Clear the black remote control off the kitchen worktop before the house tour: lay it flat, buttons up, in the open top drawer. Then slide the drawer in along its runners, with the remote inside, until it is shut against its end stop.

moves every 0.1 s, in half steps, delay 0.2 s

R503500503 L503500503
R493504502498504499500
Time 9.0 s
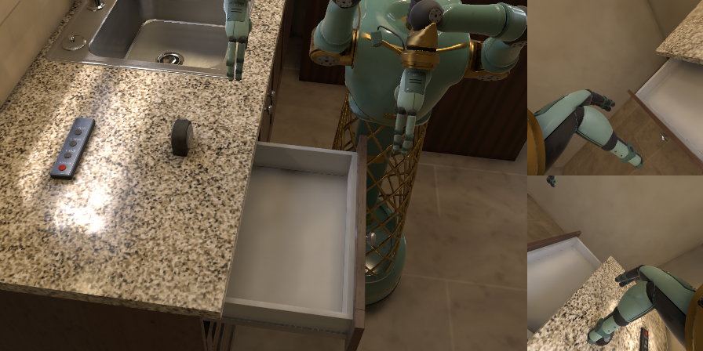C549 R495661465500600500486500401080t513490603i518589604m503590605e547632486 L569669426500600500514500599080t513510603i518411604m503411605e625639465

R474512502494508498500
R457518503492514498500
R449522503490520497500
R442526503487524496500
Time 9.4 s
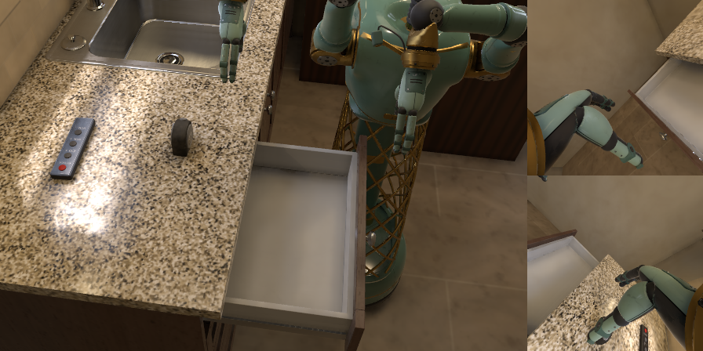C549 R489664465501600496480497402080t513490603i518589604m503590605e543632486 L569669426500600500514500599080t513510603i518411604m503411605e625639465

R438526504485528495500e454510494
R437526506485530495500e452514493
R439526506485530495500e454514498
R440524504483530495500e456512499
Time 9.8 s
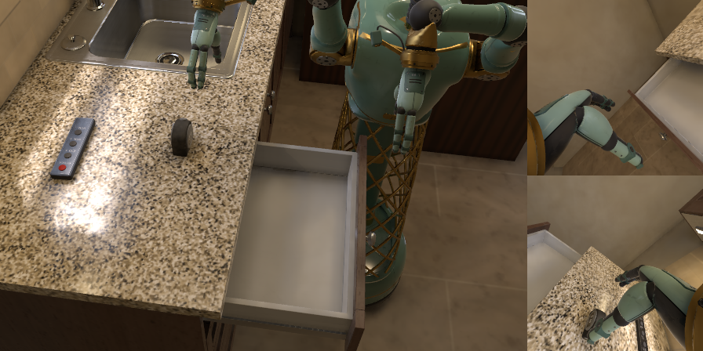C549 R475670465504599485460488409080t513490603i518589604m503590605e533634486 L568669426500600500514500599080t513510603i518411604m503411605e625639465

R440522504483532495500e458514499
R442522505485532495500
R444524505485530495500
R446522504483530495500
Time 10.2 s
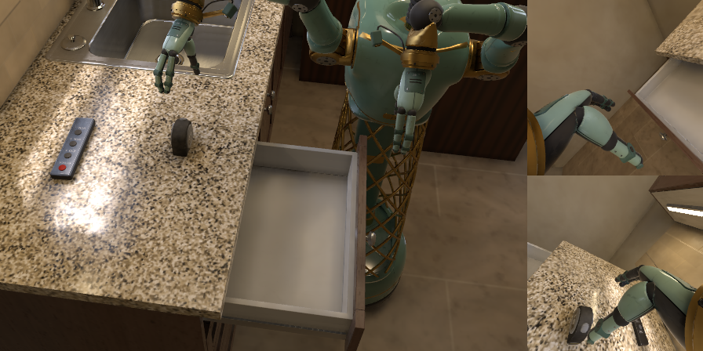C549 R461675465504596473440481423080t513490603i518589604m503590605e524636487 L569669426500600500514500599080t513510603i518411604m503411605e625639465

R446520504483532495500
R446520504485532495500
R446520504485532495500e466526494
R448520505483532495500
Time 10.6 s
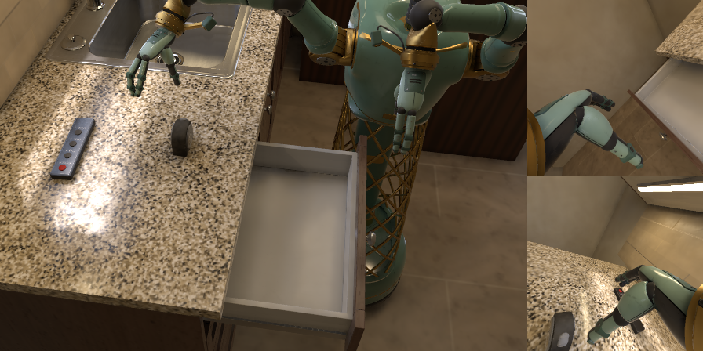C549 R448680466502592460423476441080t513490603i518589604m503590605e517640488 L569669426500600500514500599080t513510603i518411604m503411605e625639465

R448520505482532497500
R449520503482532497500
R449520503483530495500
R451520503485530495500
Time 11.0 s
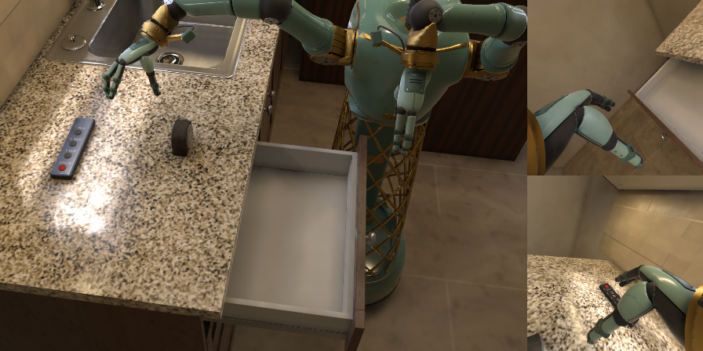C549 R436685466495586449410474465080t513490603i518589604m503590605e511644488 L568669426500600500514500599080t513510603i518411604m503411605e626639465

R451518503485532495500
R451518503483532495500
R451520502483532495500
R453520502483532495500e473542494
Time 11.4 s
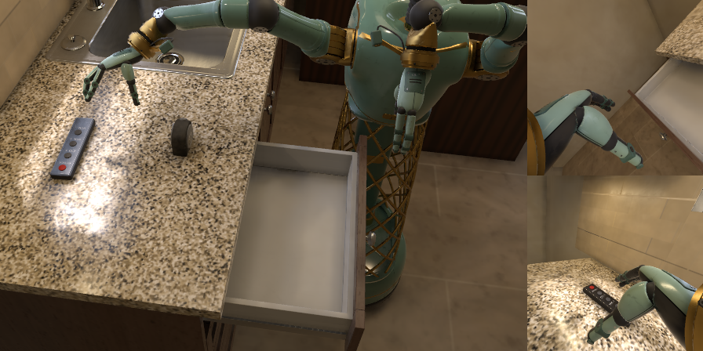C549 R424690466486580441403476490080t513490603i518589604m503590605e505650489 L569669426500600500514500599080t513510603i518411604m503411605e626639465

R455520503483530495500e473546494
R456522501485530495500
R461522498485530495500
R467520498485528495500
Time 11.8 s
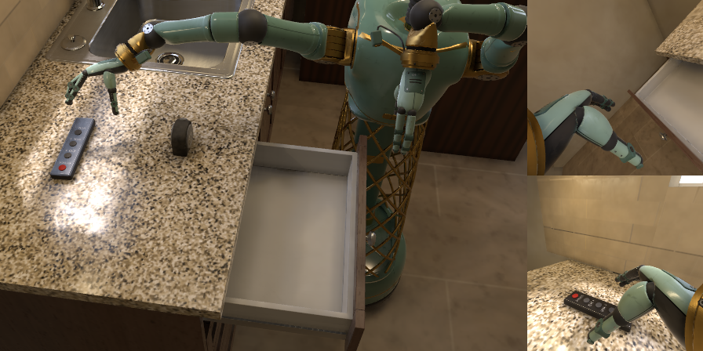C549 R412695466476573436403482515080t513490603i518589604m503590605e499659488 L568669426500600500514500599080t513510603i518411604m503411605e626638465

R475518500486524498500
R483518501490520499500
R490518499492514498500
R498512499496508499500
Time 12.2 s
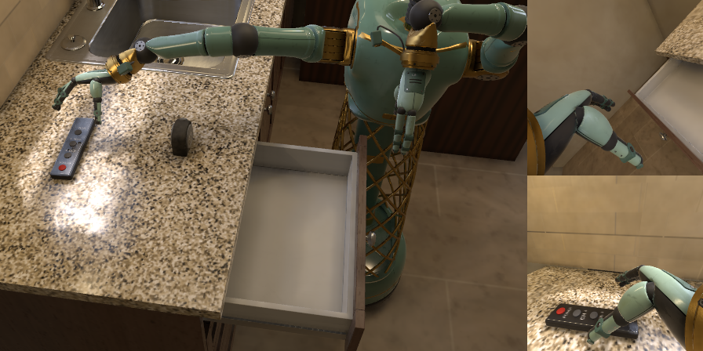C549 R405699465466568435407487535080t513490603i518589604m503590605e496666488 L568669426500600500514500599080t513510603i518411604m503411605e626638465

R504504501
hold
hold
hold
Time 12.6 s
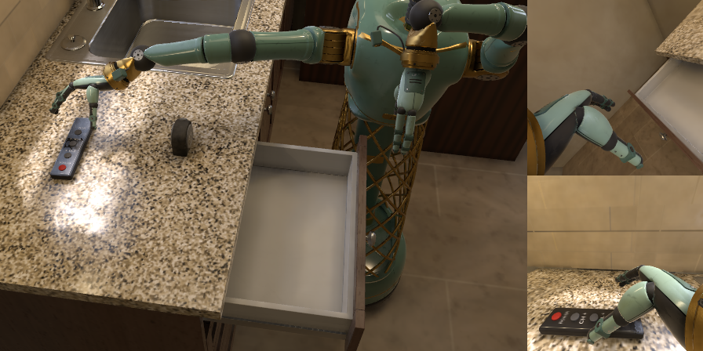C549 R403701465464567435408488538080t513490603i518589604m503590605e496668488 L569669426500600500514500599080t513510603i518411604m503411605e626638465

hold
R506514500
R507528498
R506534495
R506532495
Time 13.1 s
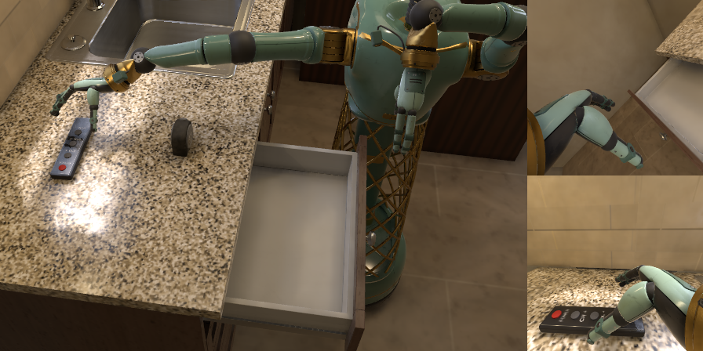C549 R403704464464567435408488538080t513490603i518589604m503590605e495670487 L569669426500600500514500599080t513510603i518411604m503411605e626638465

R505530497
R505526497
R507522498
R506518500
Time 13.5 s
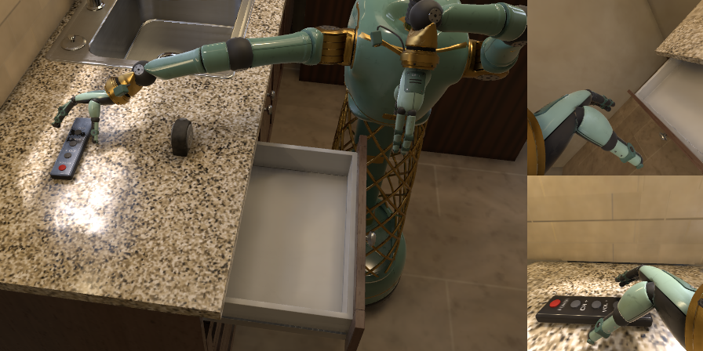C549 R403711462464567435408488538080t513490603i518589604m503590605e494674488 L568669426500600500514500599080t513510603i518411604m503411605e626638465

R506514502
R508510500
hold
hold
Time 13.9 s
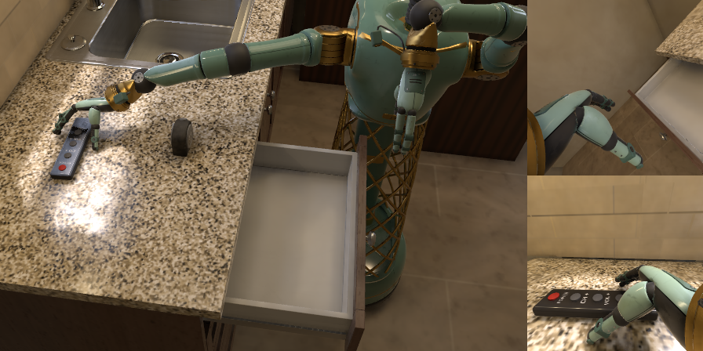C549 R402714462464567435408488538080t515489603i518589604m503590605e493677488 L569669426500600500514500599080t513510603i518411604m503411605e626638465

R506502500500500500500t497500500
Rt497504501i500496501m500496500
Rt497512501i500488501m500488500
Ri500487501m500488500
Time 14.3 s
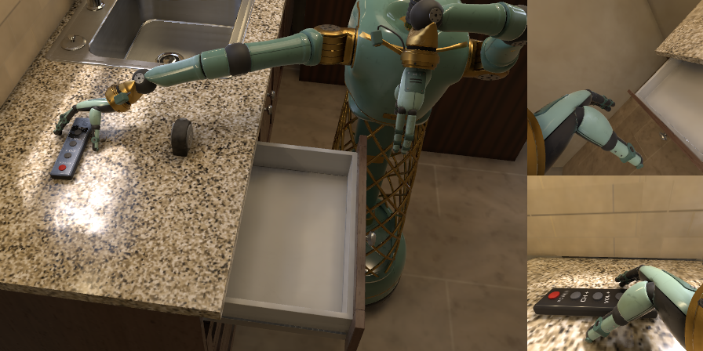C549 R403714462465567435408489538080t515490604i518588605m503589605e493678488 L569669426500600500514500599080t513510603i518411604m503411605e625639465

Rt497514501i500489500m500488500
Rt497512500i500490500m500488500
Rt497512500i500489500m500488500 L501500503
Rt497512500i500489500m500488500
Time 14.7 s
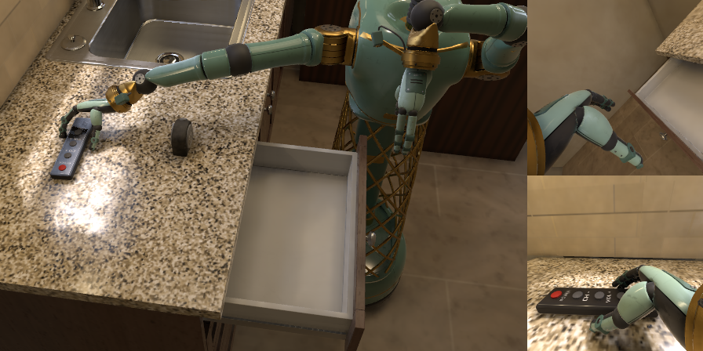C549 R403714461465567435408489538058t515503605i518572606m504575605e493678488 L569669426500600500514500599080t513510603i518411604m503411605e625639465

Rt498511500i500495500m499493500
Rt498499500i500502500m499495500
Rt498504499i500495499m499498499
Rt499516498i500486497m499494498
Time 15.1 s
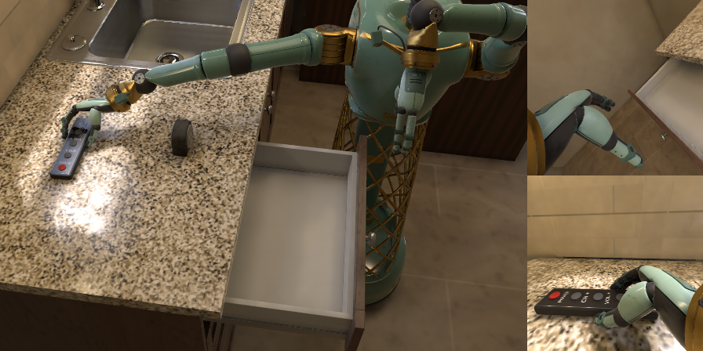C549 R403714462464567435408488538047t515508605i518567606m504568606e493678489 L569669426500600500514500599080t513510603i518411604m503411605e625639465

Rt500527494i499479495m499490497
Rt500530493i499480495m499489498
Rt500531493i499479495m499489498
R507500504i500478494
R508488507
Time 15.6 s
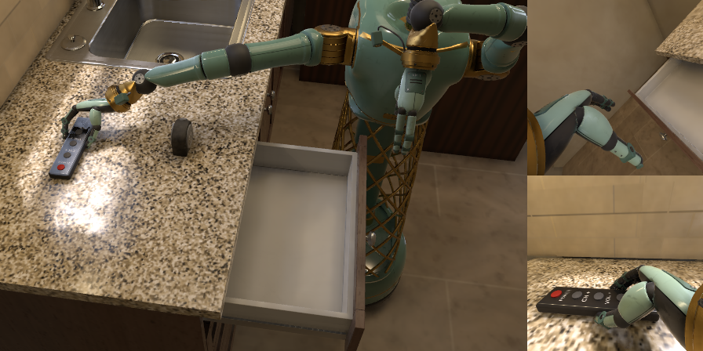C549 R403714461464567435408488538043t515510604i517564605m504567605e493678489 L569669426500600500514500599080t513510603i518411604m503411605e625639465

R510472509m500489498
R513450512t502528494i499481496m500491499
R518438516t502522496i499485497m500493499
R518442516t502526495i499483496m500492498e511474493
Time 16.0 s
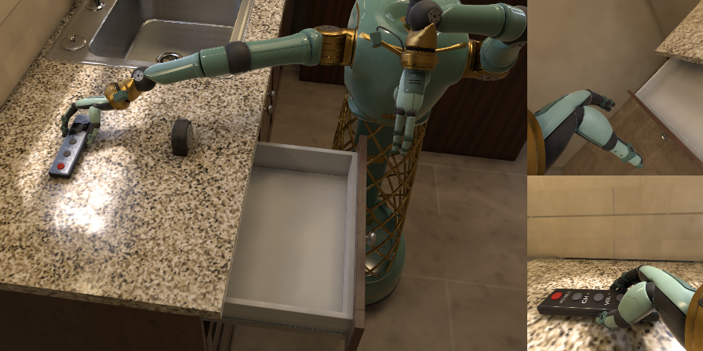C549 R402711462465567435408489538042t513510605i518563605m504566605e494672488 L568669426500600500514500599080t513510603i518411604m503411605e626638465

R515454513t502529494i499481495m500491498
R510476507t503532492i499479494m500490498
hold
hold
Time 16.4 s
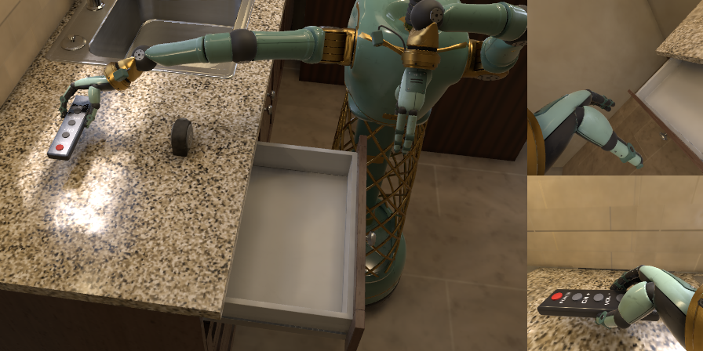C549 R404699465465567435408489538042t513509605i517563605m503566605e497666487 L569669426500600500514500599080t513510603i518411604m503411605e626638465

R505498504
hold
L505500504
hold
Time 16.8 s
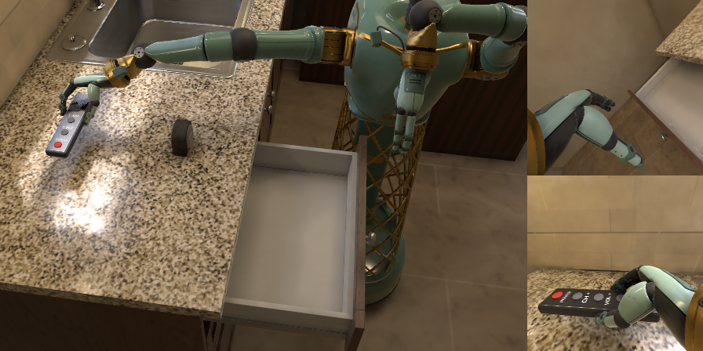C549 R404699465465567435408489538042t514509605i517563605m503565605e497666487 L568669426500600500514500599080t513510603i518411604m503411605e626638465

hold
hold
Re495496515
Re492488525
Re492492525
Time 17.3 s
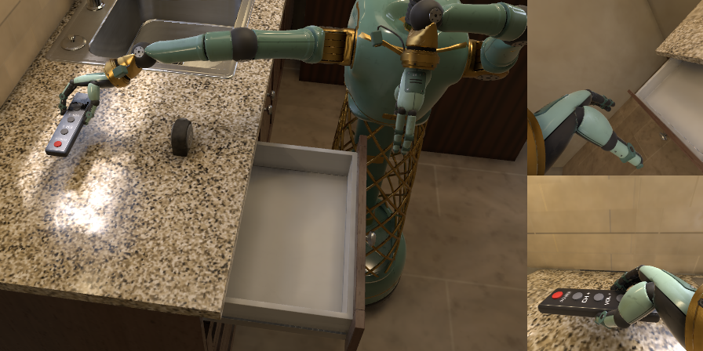C549 R404699465465567435408489538042t514509605i517563605m503565605e496665488 L569669426500600500514500599080t513510603i518411604m503411605e626638465

Re493496523
Re492500518
R508500502e493502517
R515502498e498494514
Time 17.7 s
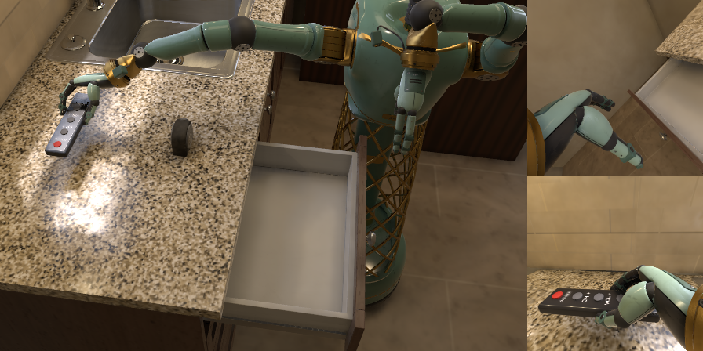C549 R404699465464567435408489538042t514509605i517563605m503565605e495662494 L569669426500600500514500599080t513510603i518411604m503411605e626639465

R532504491
R550500480
R562494469
R572486458
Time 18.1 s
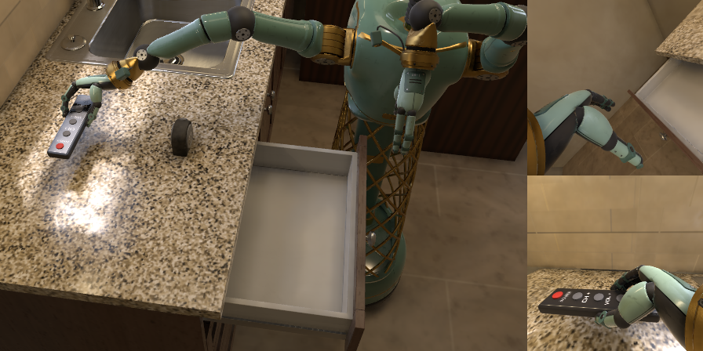C549 R408700463464567435408489539042t514509605i517563605m503565605e497656499 L568669426500600500514500599080t513510603i518411604m503411605e626638465

R579478449
R582470444500498500500
R581466442501494498500t501531492m501491498
R581464442499492497500
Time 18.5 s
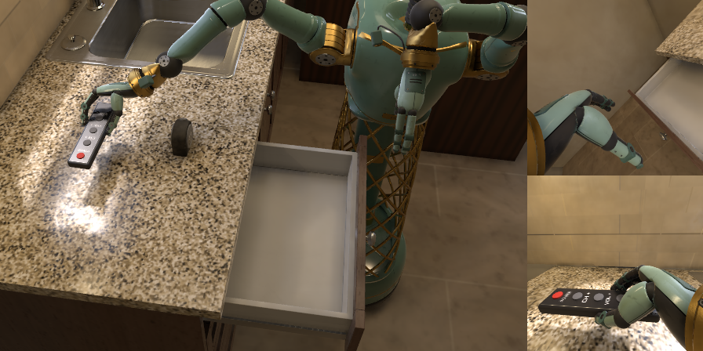C549 R423696452464567435408488538042t514509605i517563605m503565605e504645498 L569669426500600500514500599080t513510603i518411604m503411605e626638465

R581462442499490497500
R581462444501490498500
R582464444500490500500
R584466447498488499500e562488469
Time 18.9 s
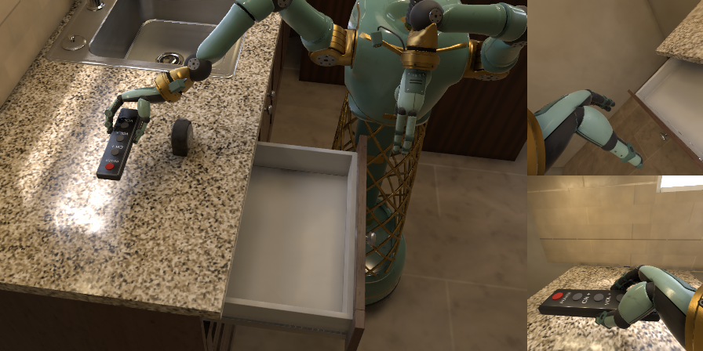C549 R440687438468567433406488533042t513510605i517563605m504565605e519637489 L569669426500600500514500599080t513510603i518411604m503411605e626638465

R585468449498486499500e547488490
R589472450500484500500e538488499
R590478453500484500500e532490504
R593486456499484497500t503530493i500480495e533492502
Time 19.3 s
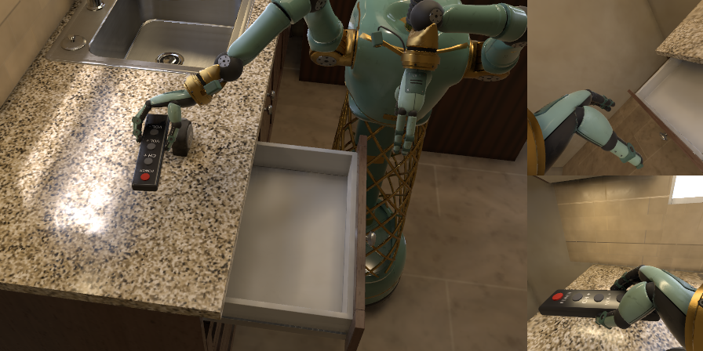C549 R459680425474567430404488525042t513510605i517563605m504565605e533634486 L569669426500600500514500599080t513510603i518411604m503411605e625638465

R597494459499482497500e539494497
R599504466500480500500e549500492
R601518473500480500500e559506485
R594532481498480499500e550508486
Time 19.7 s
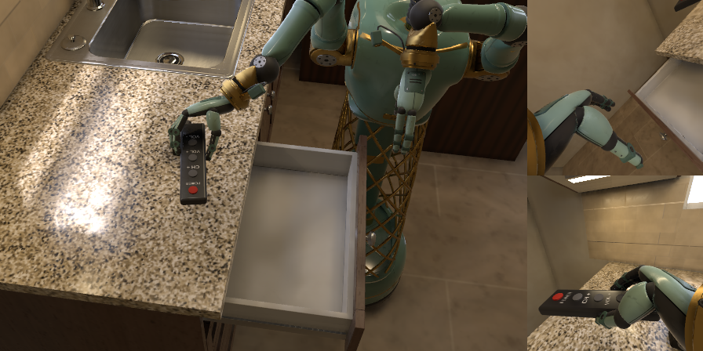C549 R479677416483567428401488512042t514509605i517563605m504565605e544632486 L569669426500600500514500599080t513510603i518411604m503411605e625639465

R580546492499482497500e516502497
R572556497501484498500e480498502
R566564502501484498500
R561572507501484498500
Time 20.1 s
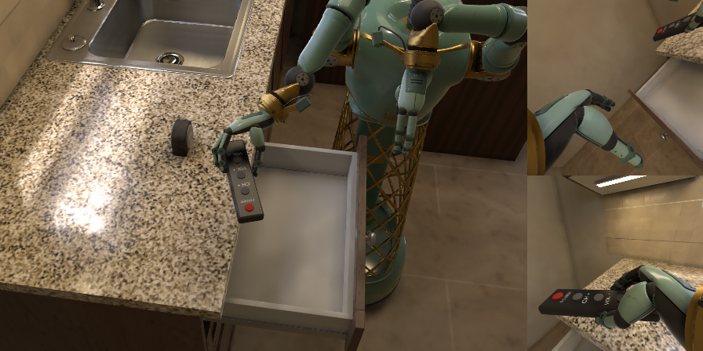C549 R499685412492567426401488499042t514509605i517563605m504565605e549632486 L569669426500600500514500599080t513510603i518411604m503411605e625639465

R554576509499484497500
R549576511498486499500
R540576513500488500500
R532576512501490498500
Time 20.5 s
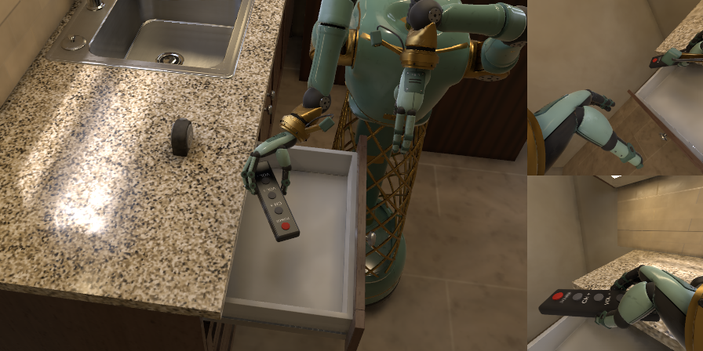C549 R512701413501567426401488488042t514509605i517563605m504565605e541635481 L568669426500600500514500599080t513510603i518411604m503411605e625639465

R526572512501492498500
R519570512500494500500
R516566509500494500500
R514562509
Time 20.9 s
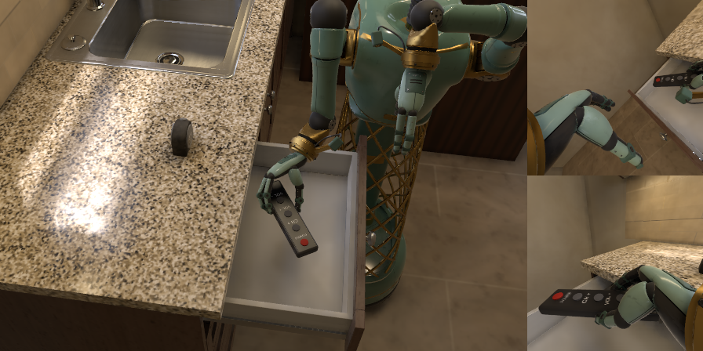C549 R518718415507567426403489481042t514509605i517563605m504565605e537645470 L569669426500600500514500599080t513510603i518411604m503411605e625639465

R512558508502496501500
R510554507500494500500
R506548506
R503546505500498500500
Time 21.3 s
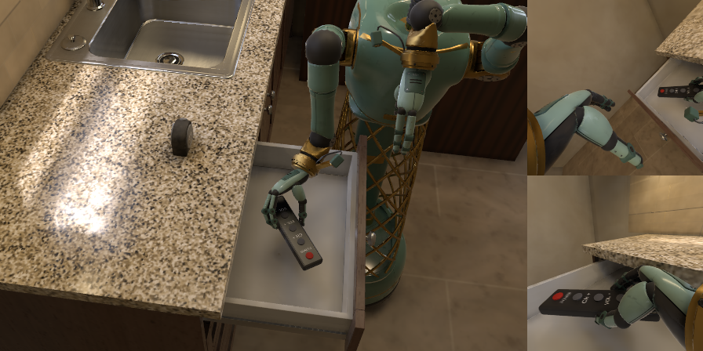C549 R521732416509567426403488477042t514509605i517563605m504565605e535656462 L569669426500600500514500599080t513510603i518411604m503411605e625639465

R503542503
R503536505502498501500
R503532503
R503528503
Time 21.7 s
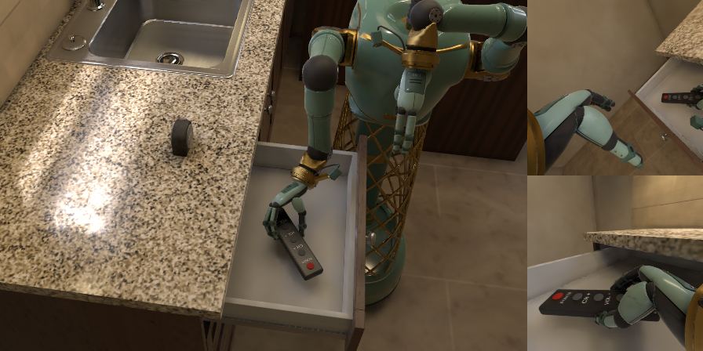C549 R522742416510567426404488476042t514509605i517563605m504565605e535666458 L569669426500600500514500599080t513510603i518411604m503411605e625639465

R501524503
R501520503
R501514503
R501510503
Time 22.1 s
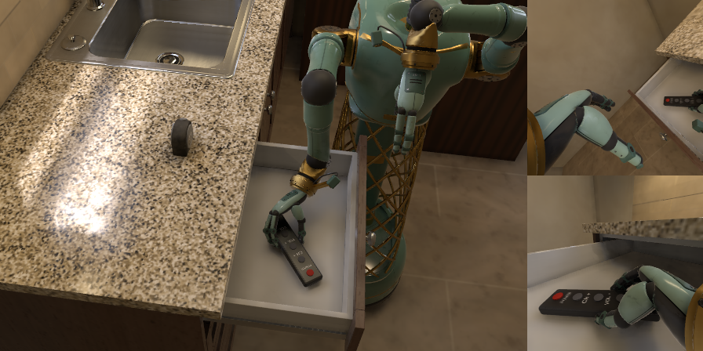C549 R522749416511567427404488475042t514509605i517563605m504565605e535672457 L569669426500600500514500599080t513510603i518411604m503411605e625639465

hold
hold
R502506501
hold
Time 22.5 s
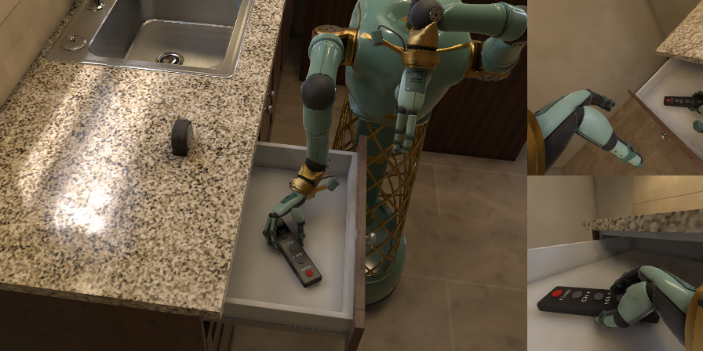C549 R522750417511567426404488475042t515509605i517563605m505565605e535673456 L569669426500600500514500599080t513510603i518411604m503411605e625639465

Rt500523496i500485497m499494499
Rt500508500i500495500m500498500
Rt500499500i500501500m500501500
Rt500498500i500502500m500502500
Rt499497500i500503500m500504501
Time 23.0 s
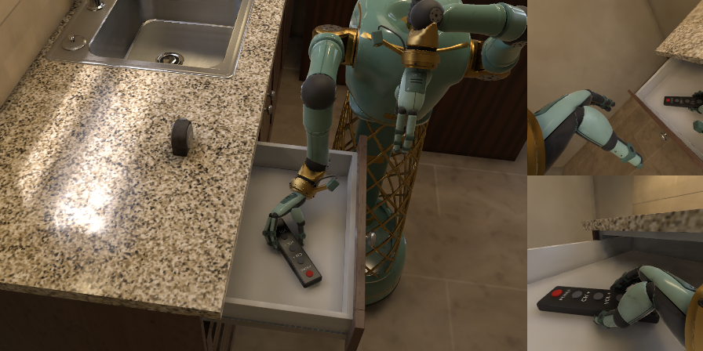C549 R522750417511567426404488475044t516508605i517564606m505565605e535673456 L569669426500600500514500599080t513510603i518411604m503411605e625639465

Rt499496500i500504500m500505501
Rt497490499i500512500m499515501
Rt496485499i500515500m498520500
Rt494485499m498521499
Rt492488498m497515498
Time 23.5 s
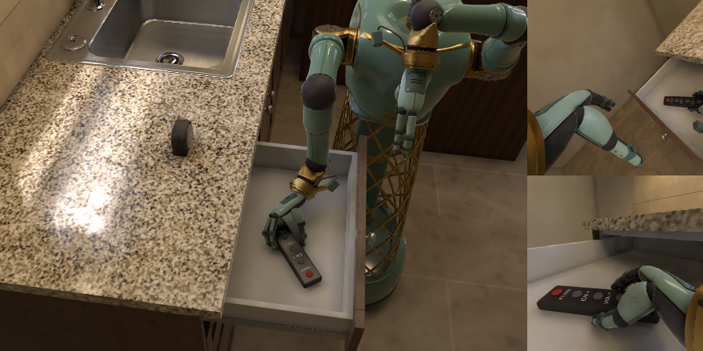C549 R521750416511567427404488475059t517503605i517574606m505575605e535673456 L569669426500600500514500599080t513510603i518411604m503411605e625639465

R505500504t491493497m499504499
R505484504t490496498i501501500m500494501
R505466504t493503500i501497500m501493501
R512448508t500509501m501493501
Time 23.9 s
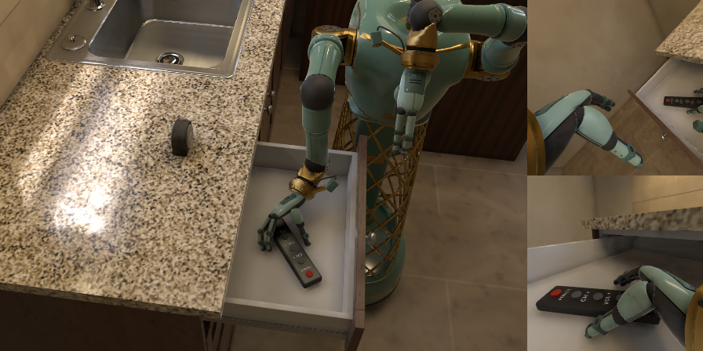C549 R522750416511567427404489475080t515491604i517582606m503591604e535671457 L569669426500600500514500599080t513510603i518411604m503411605e625639465

R524440516i500496499m500494500e521444515
R543436524t502507500i500497499m500495500
R560434529t501506500i500496500m500495500
R570434530505496504500t501506500i500493500m500495500
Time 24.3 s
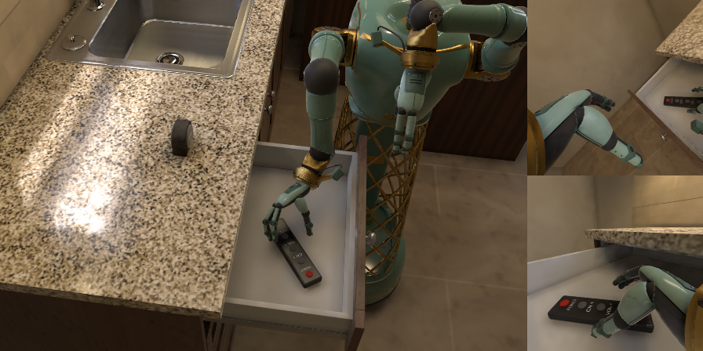C549 R525738419511567427404489475068t512498604i518578605m504581605e539659460 L569669426500600500514500599080t513510603i518411604m503411605e625639465

R576436532514492509500t500507500m500495500
R576444532521488513500t500506500i500495500m500495500
R575452530525484514500t500506500i500494500m500495500
R569462526527482515500t500505500i500494500m500495500e517456552
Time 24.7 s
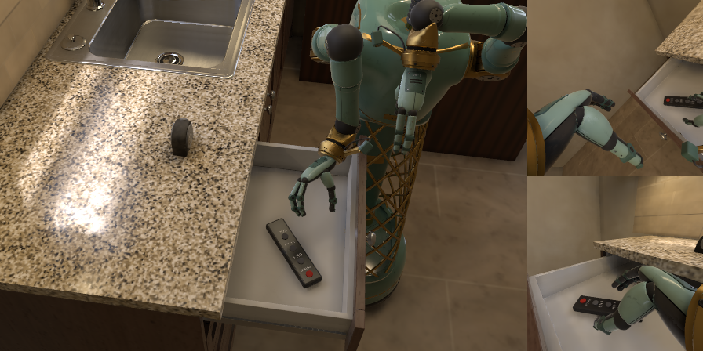C549 R540724426510573432405486471055t512506604i518571605m504575605e550644471 L569669426500600500514500599080t513510603i518411604m503411605e625639465

R566470523529482515500t500505500i500495500m500495500e503470537
R560480521529484515500t500504500i500495500m500495500e501482523
R557486518529484515500t500504500i500496500m500495500e493494508
R554492515529482515500t500504500i500495500m500495500e494502498
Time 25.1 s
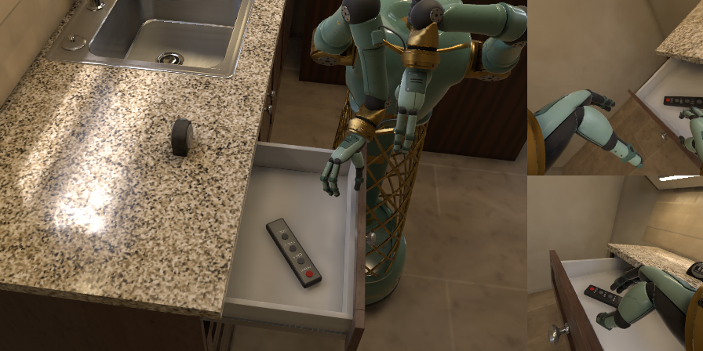C549 R555717432508586450412482456042t512512604i518564605m504569605e553636480 L569669426500600500514500599080t513510603i518411604m503411605e625639465

R548498513527482515500t500504500i500496500m500495500
R544504514527484515500t500503500i500496500m500495500
R543508511529484515500t500504500i500496500m500495500
R541512511529484515500i500496500m500495500
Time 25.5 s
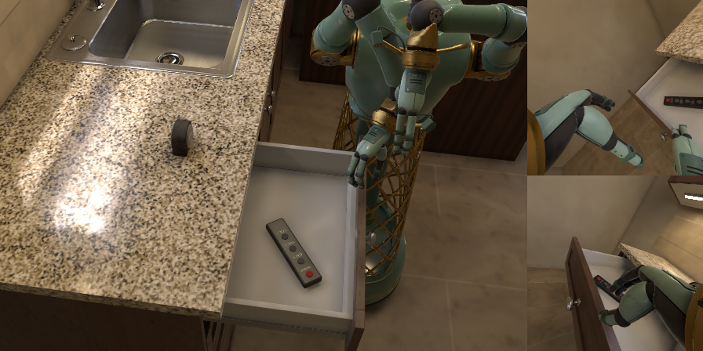C549 R566716435501595470420483442032t512516604i518559605m504563605e554637480 L569669426500600500514500599080t513510603i518411604m503411605e625639465

R537518509527484515500t500504500i500496500m500495500
R531524508527484515500t500504500i500496500m500495500
R529528507527484515500t500504500i500496500m500495500e513534466
R525530506527482515500t500504500i500495500m500495500e509542459
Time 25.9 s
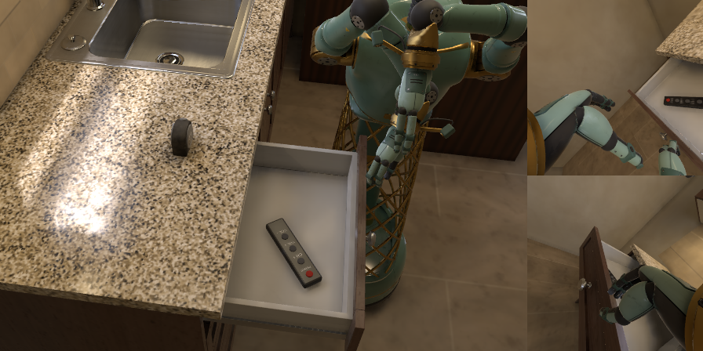C549 R574719438492599491430488430022t513520604i518554605m504557605e559641475 L569669426500600500514500599080t513510603i518411604m503411605e625639465

R522534503526482517500t500504500i500495500m500495500e507550458
R518540502526484517500t500504500i500495500m500495500e508556461
R512544502527484515500t500504500i500495500m500495500e508558463
R506544502525484514500t500504500i500495500m500495500e504558466
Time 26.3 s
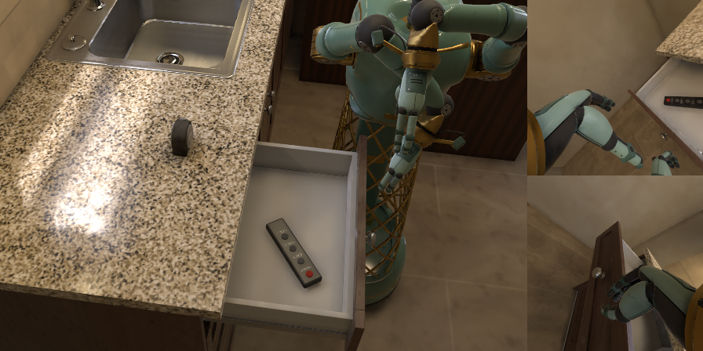C549 R579727439479597510441496420012t513525604i518548605m504551605e561652467 L569669426500600500514500599080t513510603i518411604m503411605e625639465

R501546503525486514500t500504500i500495500m500495500e503560470
R496542501521488513500t500504500m500495500e500558475
R489536501518488510500t500504500e491546481
R480526502513492506500t500504500e482534484
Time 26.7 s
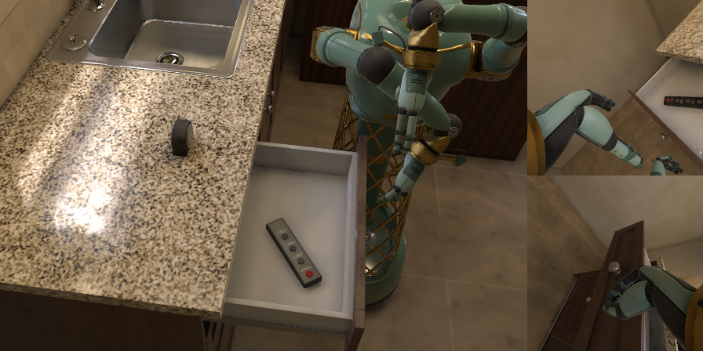C549 R580736439466590526450506414002t513529604i518543606m504545605e562664460 L569669426500600500514500599080t513510603i518411604m503411605e625639465

R475518505507496504500t500505500e478518489
R484508505t500505500e487510494
R495502503t501507498i499495498m500497499e494504498
R499500502500500500500t501508497i499494498
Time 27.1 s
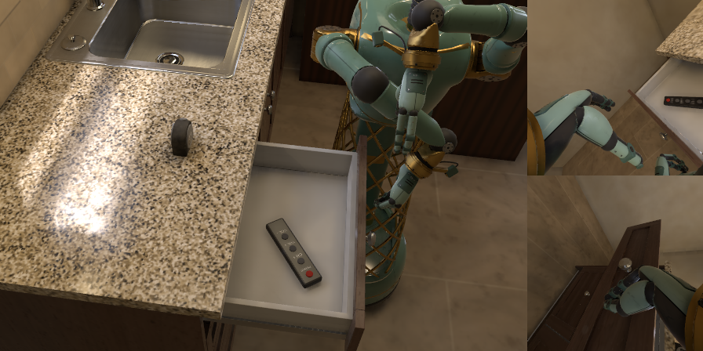C549 R575742440460586532454512412000t513533605i518542606m504542605e559669458 L569669426500600500514500599080t513510603i518411604m503411605e625639465

Rt500503499i500497499m500499500
Rt501503499i500497499m500500499
hold
Rt501503499
Rt501504499m500499500
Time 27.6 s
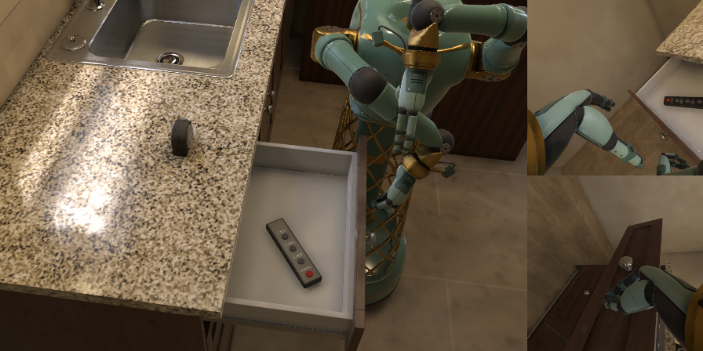C549 R575742440460586532454512412000t512534605i518542605m504541604e559669458 L569669426500600500514500599080t513510603i518411604m503411605e625639465

hold
R492500504
R477500505t501503499
R464498508501498503500t500503499i500498500
R453500508504498508500
R443500509507496511500
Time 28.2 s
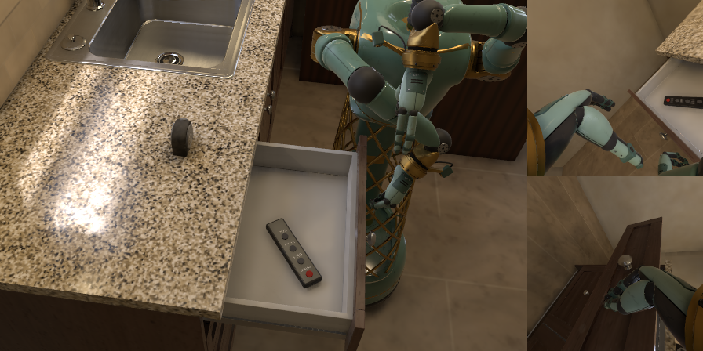C549 R572742440460586532454511412000t512534605i518542605m504541605e555667457 L569669426500600500514500599080t513510603i518411604m503411605e625639465

R429500513510496516500t500504498i499497499
R416500514513496519500t501504499
R407500515512496521500t501504499 L494500505
R407500515512494523500
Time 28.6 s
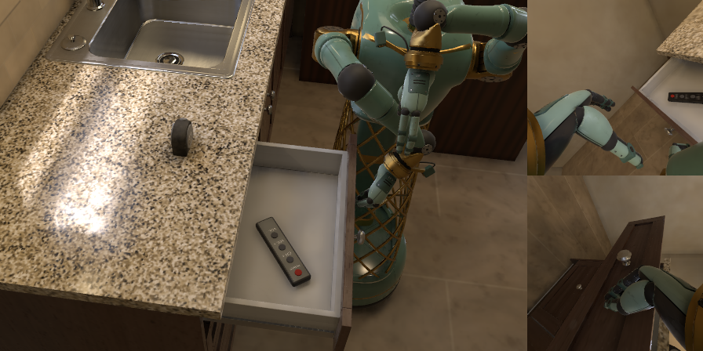C549 R559742442451580536456513411000t512534604i518542605m504539604e548666457 L570669426500600500514500599080t513510603i518411604m503411605e625639465

R412502514512494523500
R416502514510494522500
R421500513510494520500 L501500503
R427500513510496520500
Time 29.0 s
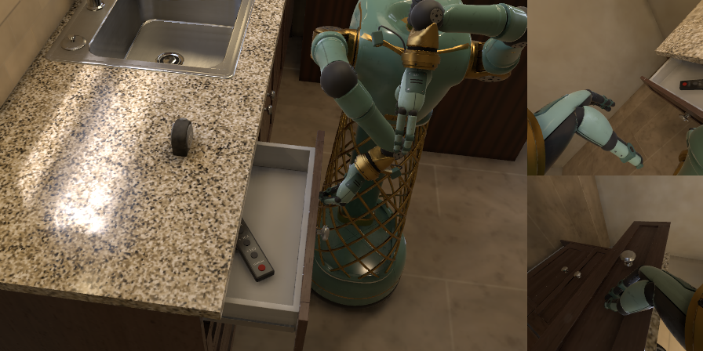C549 R539742445438567540458514410000t513534605i518542605m504539604e541665458 L569669426500600500514500599080t513510603i518411604m503411605e625639465

R429502513509496519500
R433502513507494517500
R438502512506494514500
R442502511506496514500
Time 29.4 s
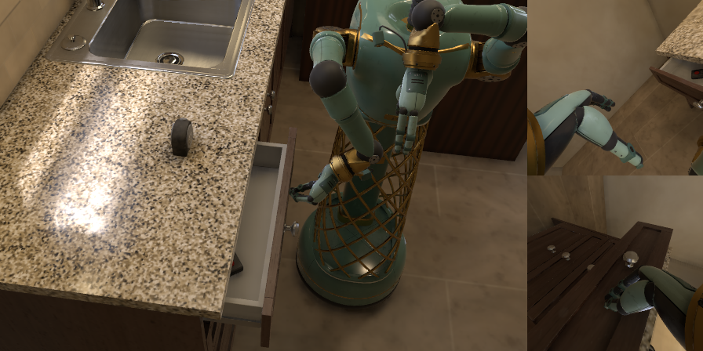C549 R523741447427554542459515410000t513534605i518542605m504539604e536665458 L569669426500600500514500599080t513510603i518411604m503411605e625639465

R445502510506496514500t500504498
R449502509505496512500
R453500510501498509500
R457500510501498504500
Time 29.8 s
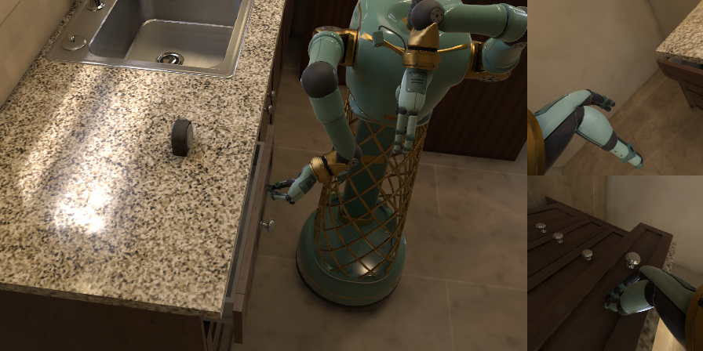C549 R510742449420544541461515409000t513534604i518542605m504538604e533667458 L569669426500600500514500599080t513510603i518411604m503411605e625639465

R460500508
R464500508
R468500507
R475500507
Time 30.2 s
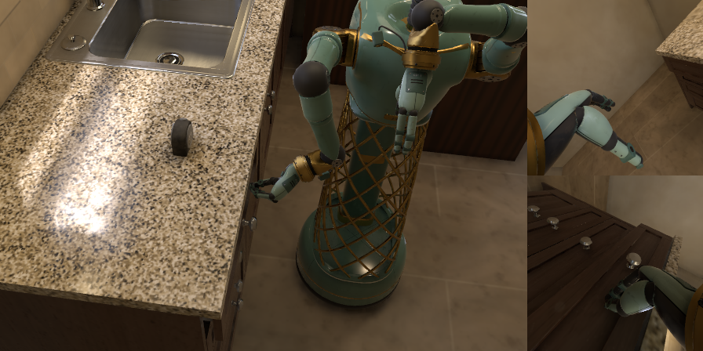C549 R501742450419541541462515409000t513534604i518542605m504538603e529666460 L569669426500600500514500599080t513510603i518411604m503411605e625639465

R480500504
R482500503e484502505
R489498503e486502504
R494498505
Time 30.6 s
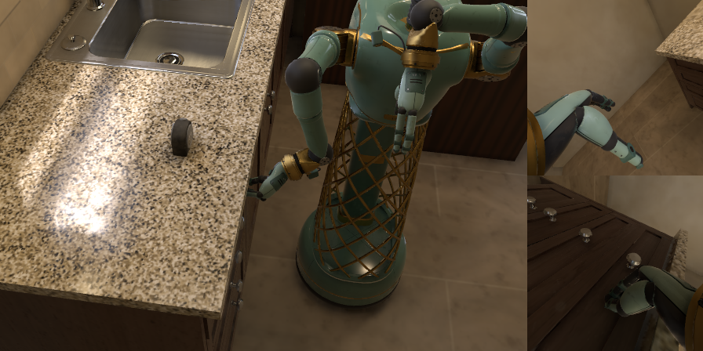C549 R495742451419542541462515409000t512534604i518542605m504540605e525666461 L568669426500600500514500599080t513510603i518411604m503411605e625639465

hold
hold
R497500503
hold
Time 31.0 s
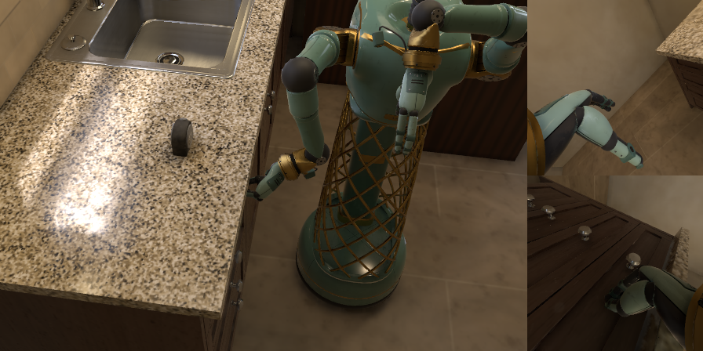C549 R494742451419542541462515409000t512534604i518542605m504538603e525666461 L569669426500600500514500599080t513510603i518411604m503411605e625638465

R508500502
R527498500
R547498496t500498501i501503501m500506502
R565494493t500479503i501522503m499522504
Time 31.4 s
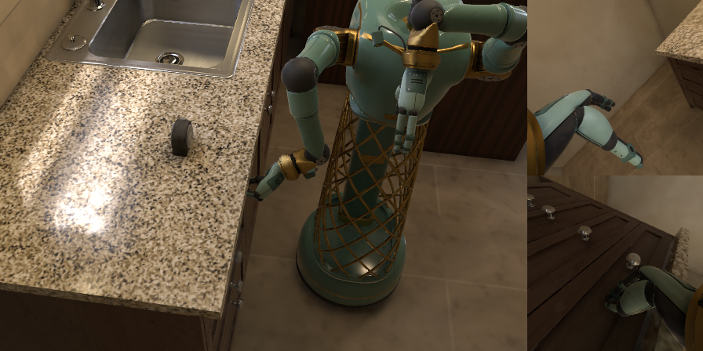C549 R496742451419542541462514409000t512534604i518542605m504540604e526666461 L569669426500600500514500599080t513510603i518411604m503411605e625638465

R572490491t500462501i502540501m499538503
R569488492t501461498i499539498m500538500 L506500502
R561486494
R550486495t500488497i499513497m501515497
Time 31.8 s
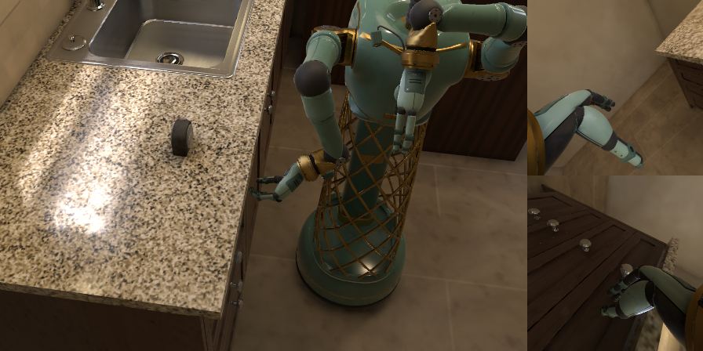C549 R509740449419542541462514409048t512508607i519569609m503569609e535666458 L569669426500600500514500599080t513510603i518411604m503411605e625638465

R539488497i500507498
R532488499
R521492500
hold
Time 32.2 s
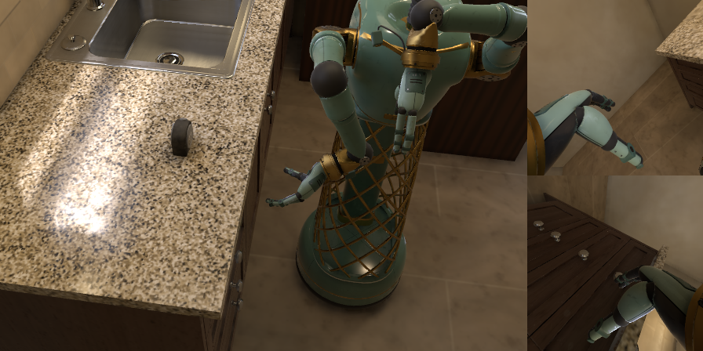C549 R519737448419542541462514409080t513490603i518588604m504589606e540665458 L569669426500600500514500599080t513510603i518411604m503411605e625638465

hold
R502500501
hold
hold
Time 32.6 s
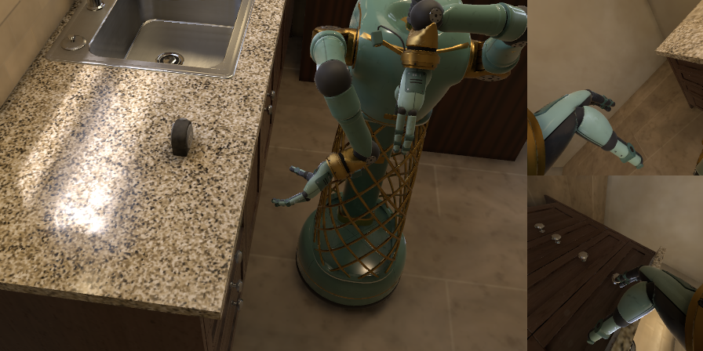C549 R521737448419542541462515409080t513490603i518589604m504590606e541665458 L569669426500600500514500599080t513510603i518411604m503411605e625638465

hold
hold
hold
hold
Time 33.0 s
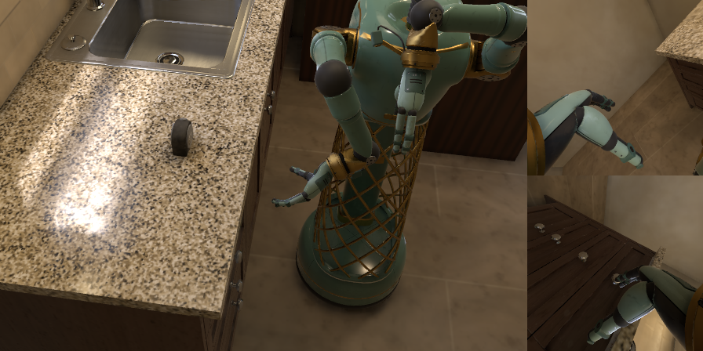C549 R521737447419542541462515409080t513490603i518589604m504590606e541665458 L569669426500600500514500599080t513510603i518411604m503411605e625638465

hold
hold
hold
hold
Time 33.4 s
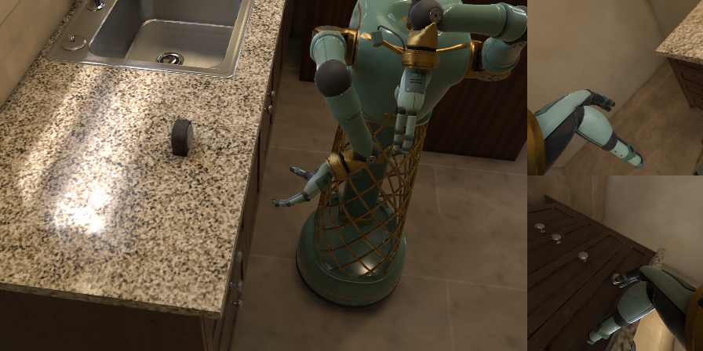C549 R521737447419542541462515409080t513490603i518589604m504590606e541665458 L569669426500600500514500599080t513510603i518411604m503411605e625638465

done
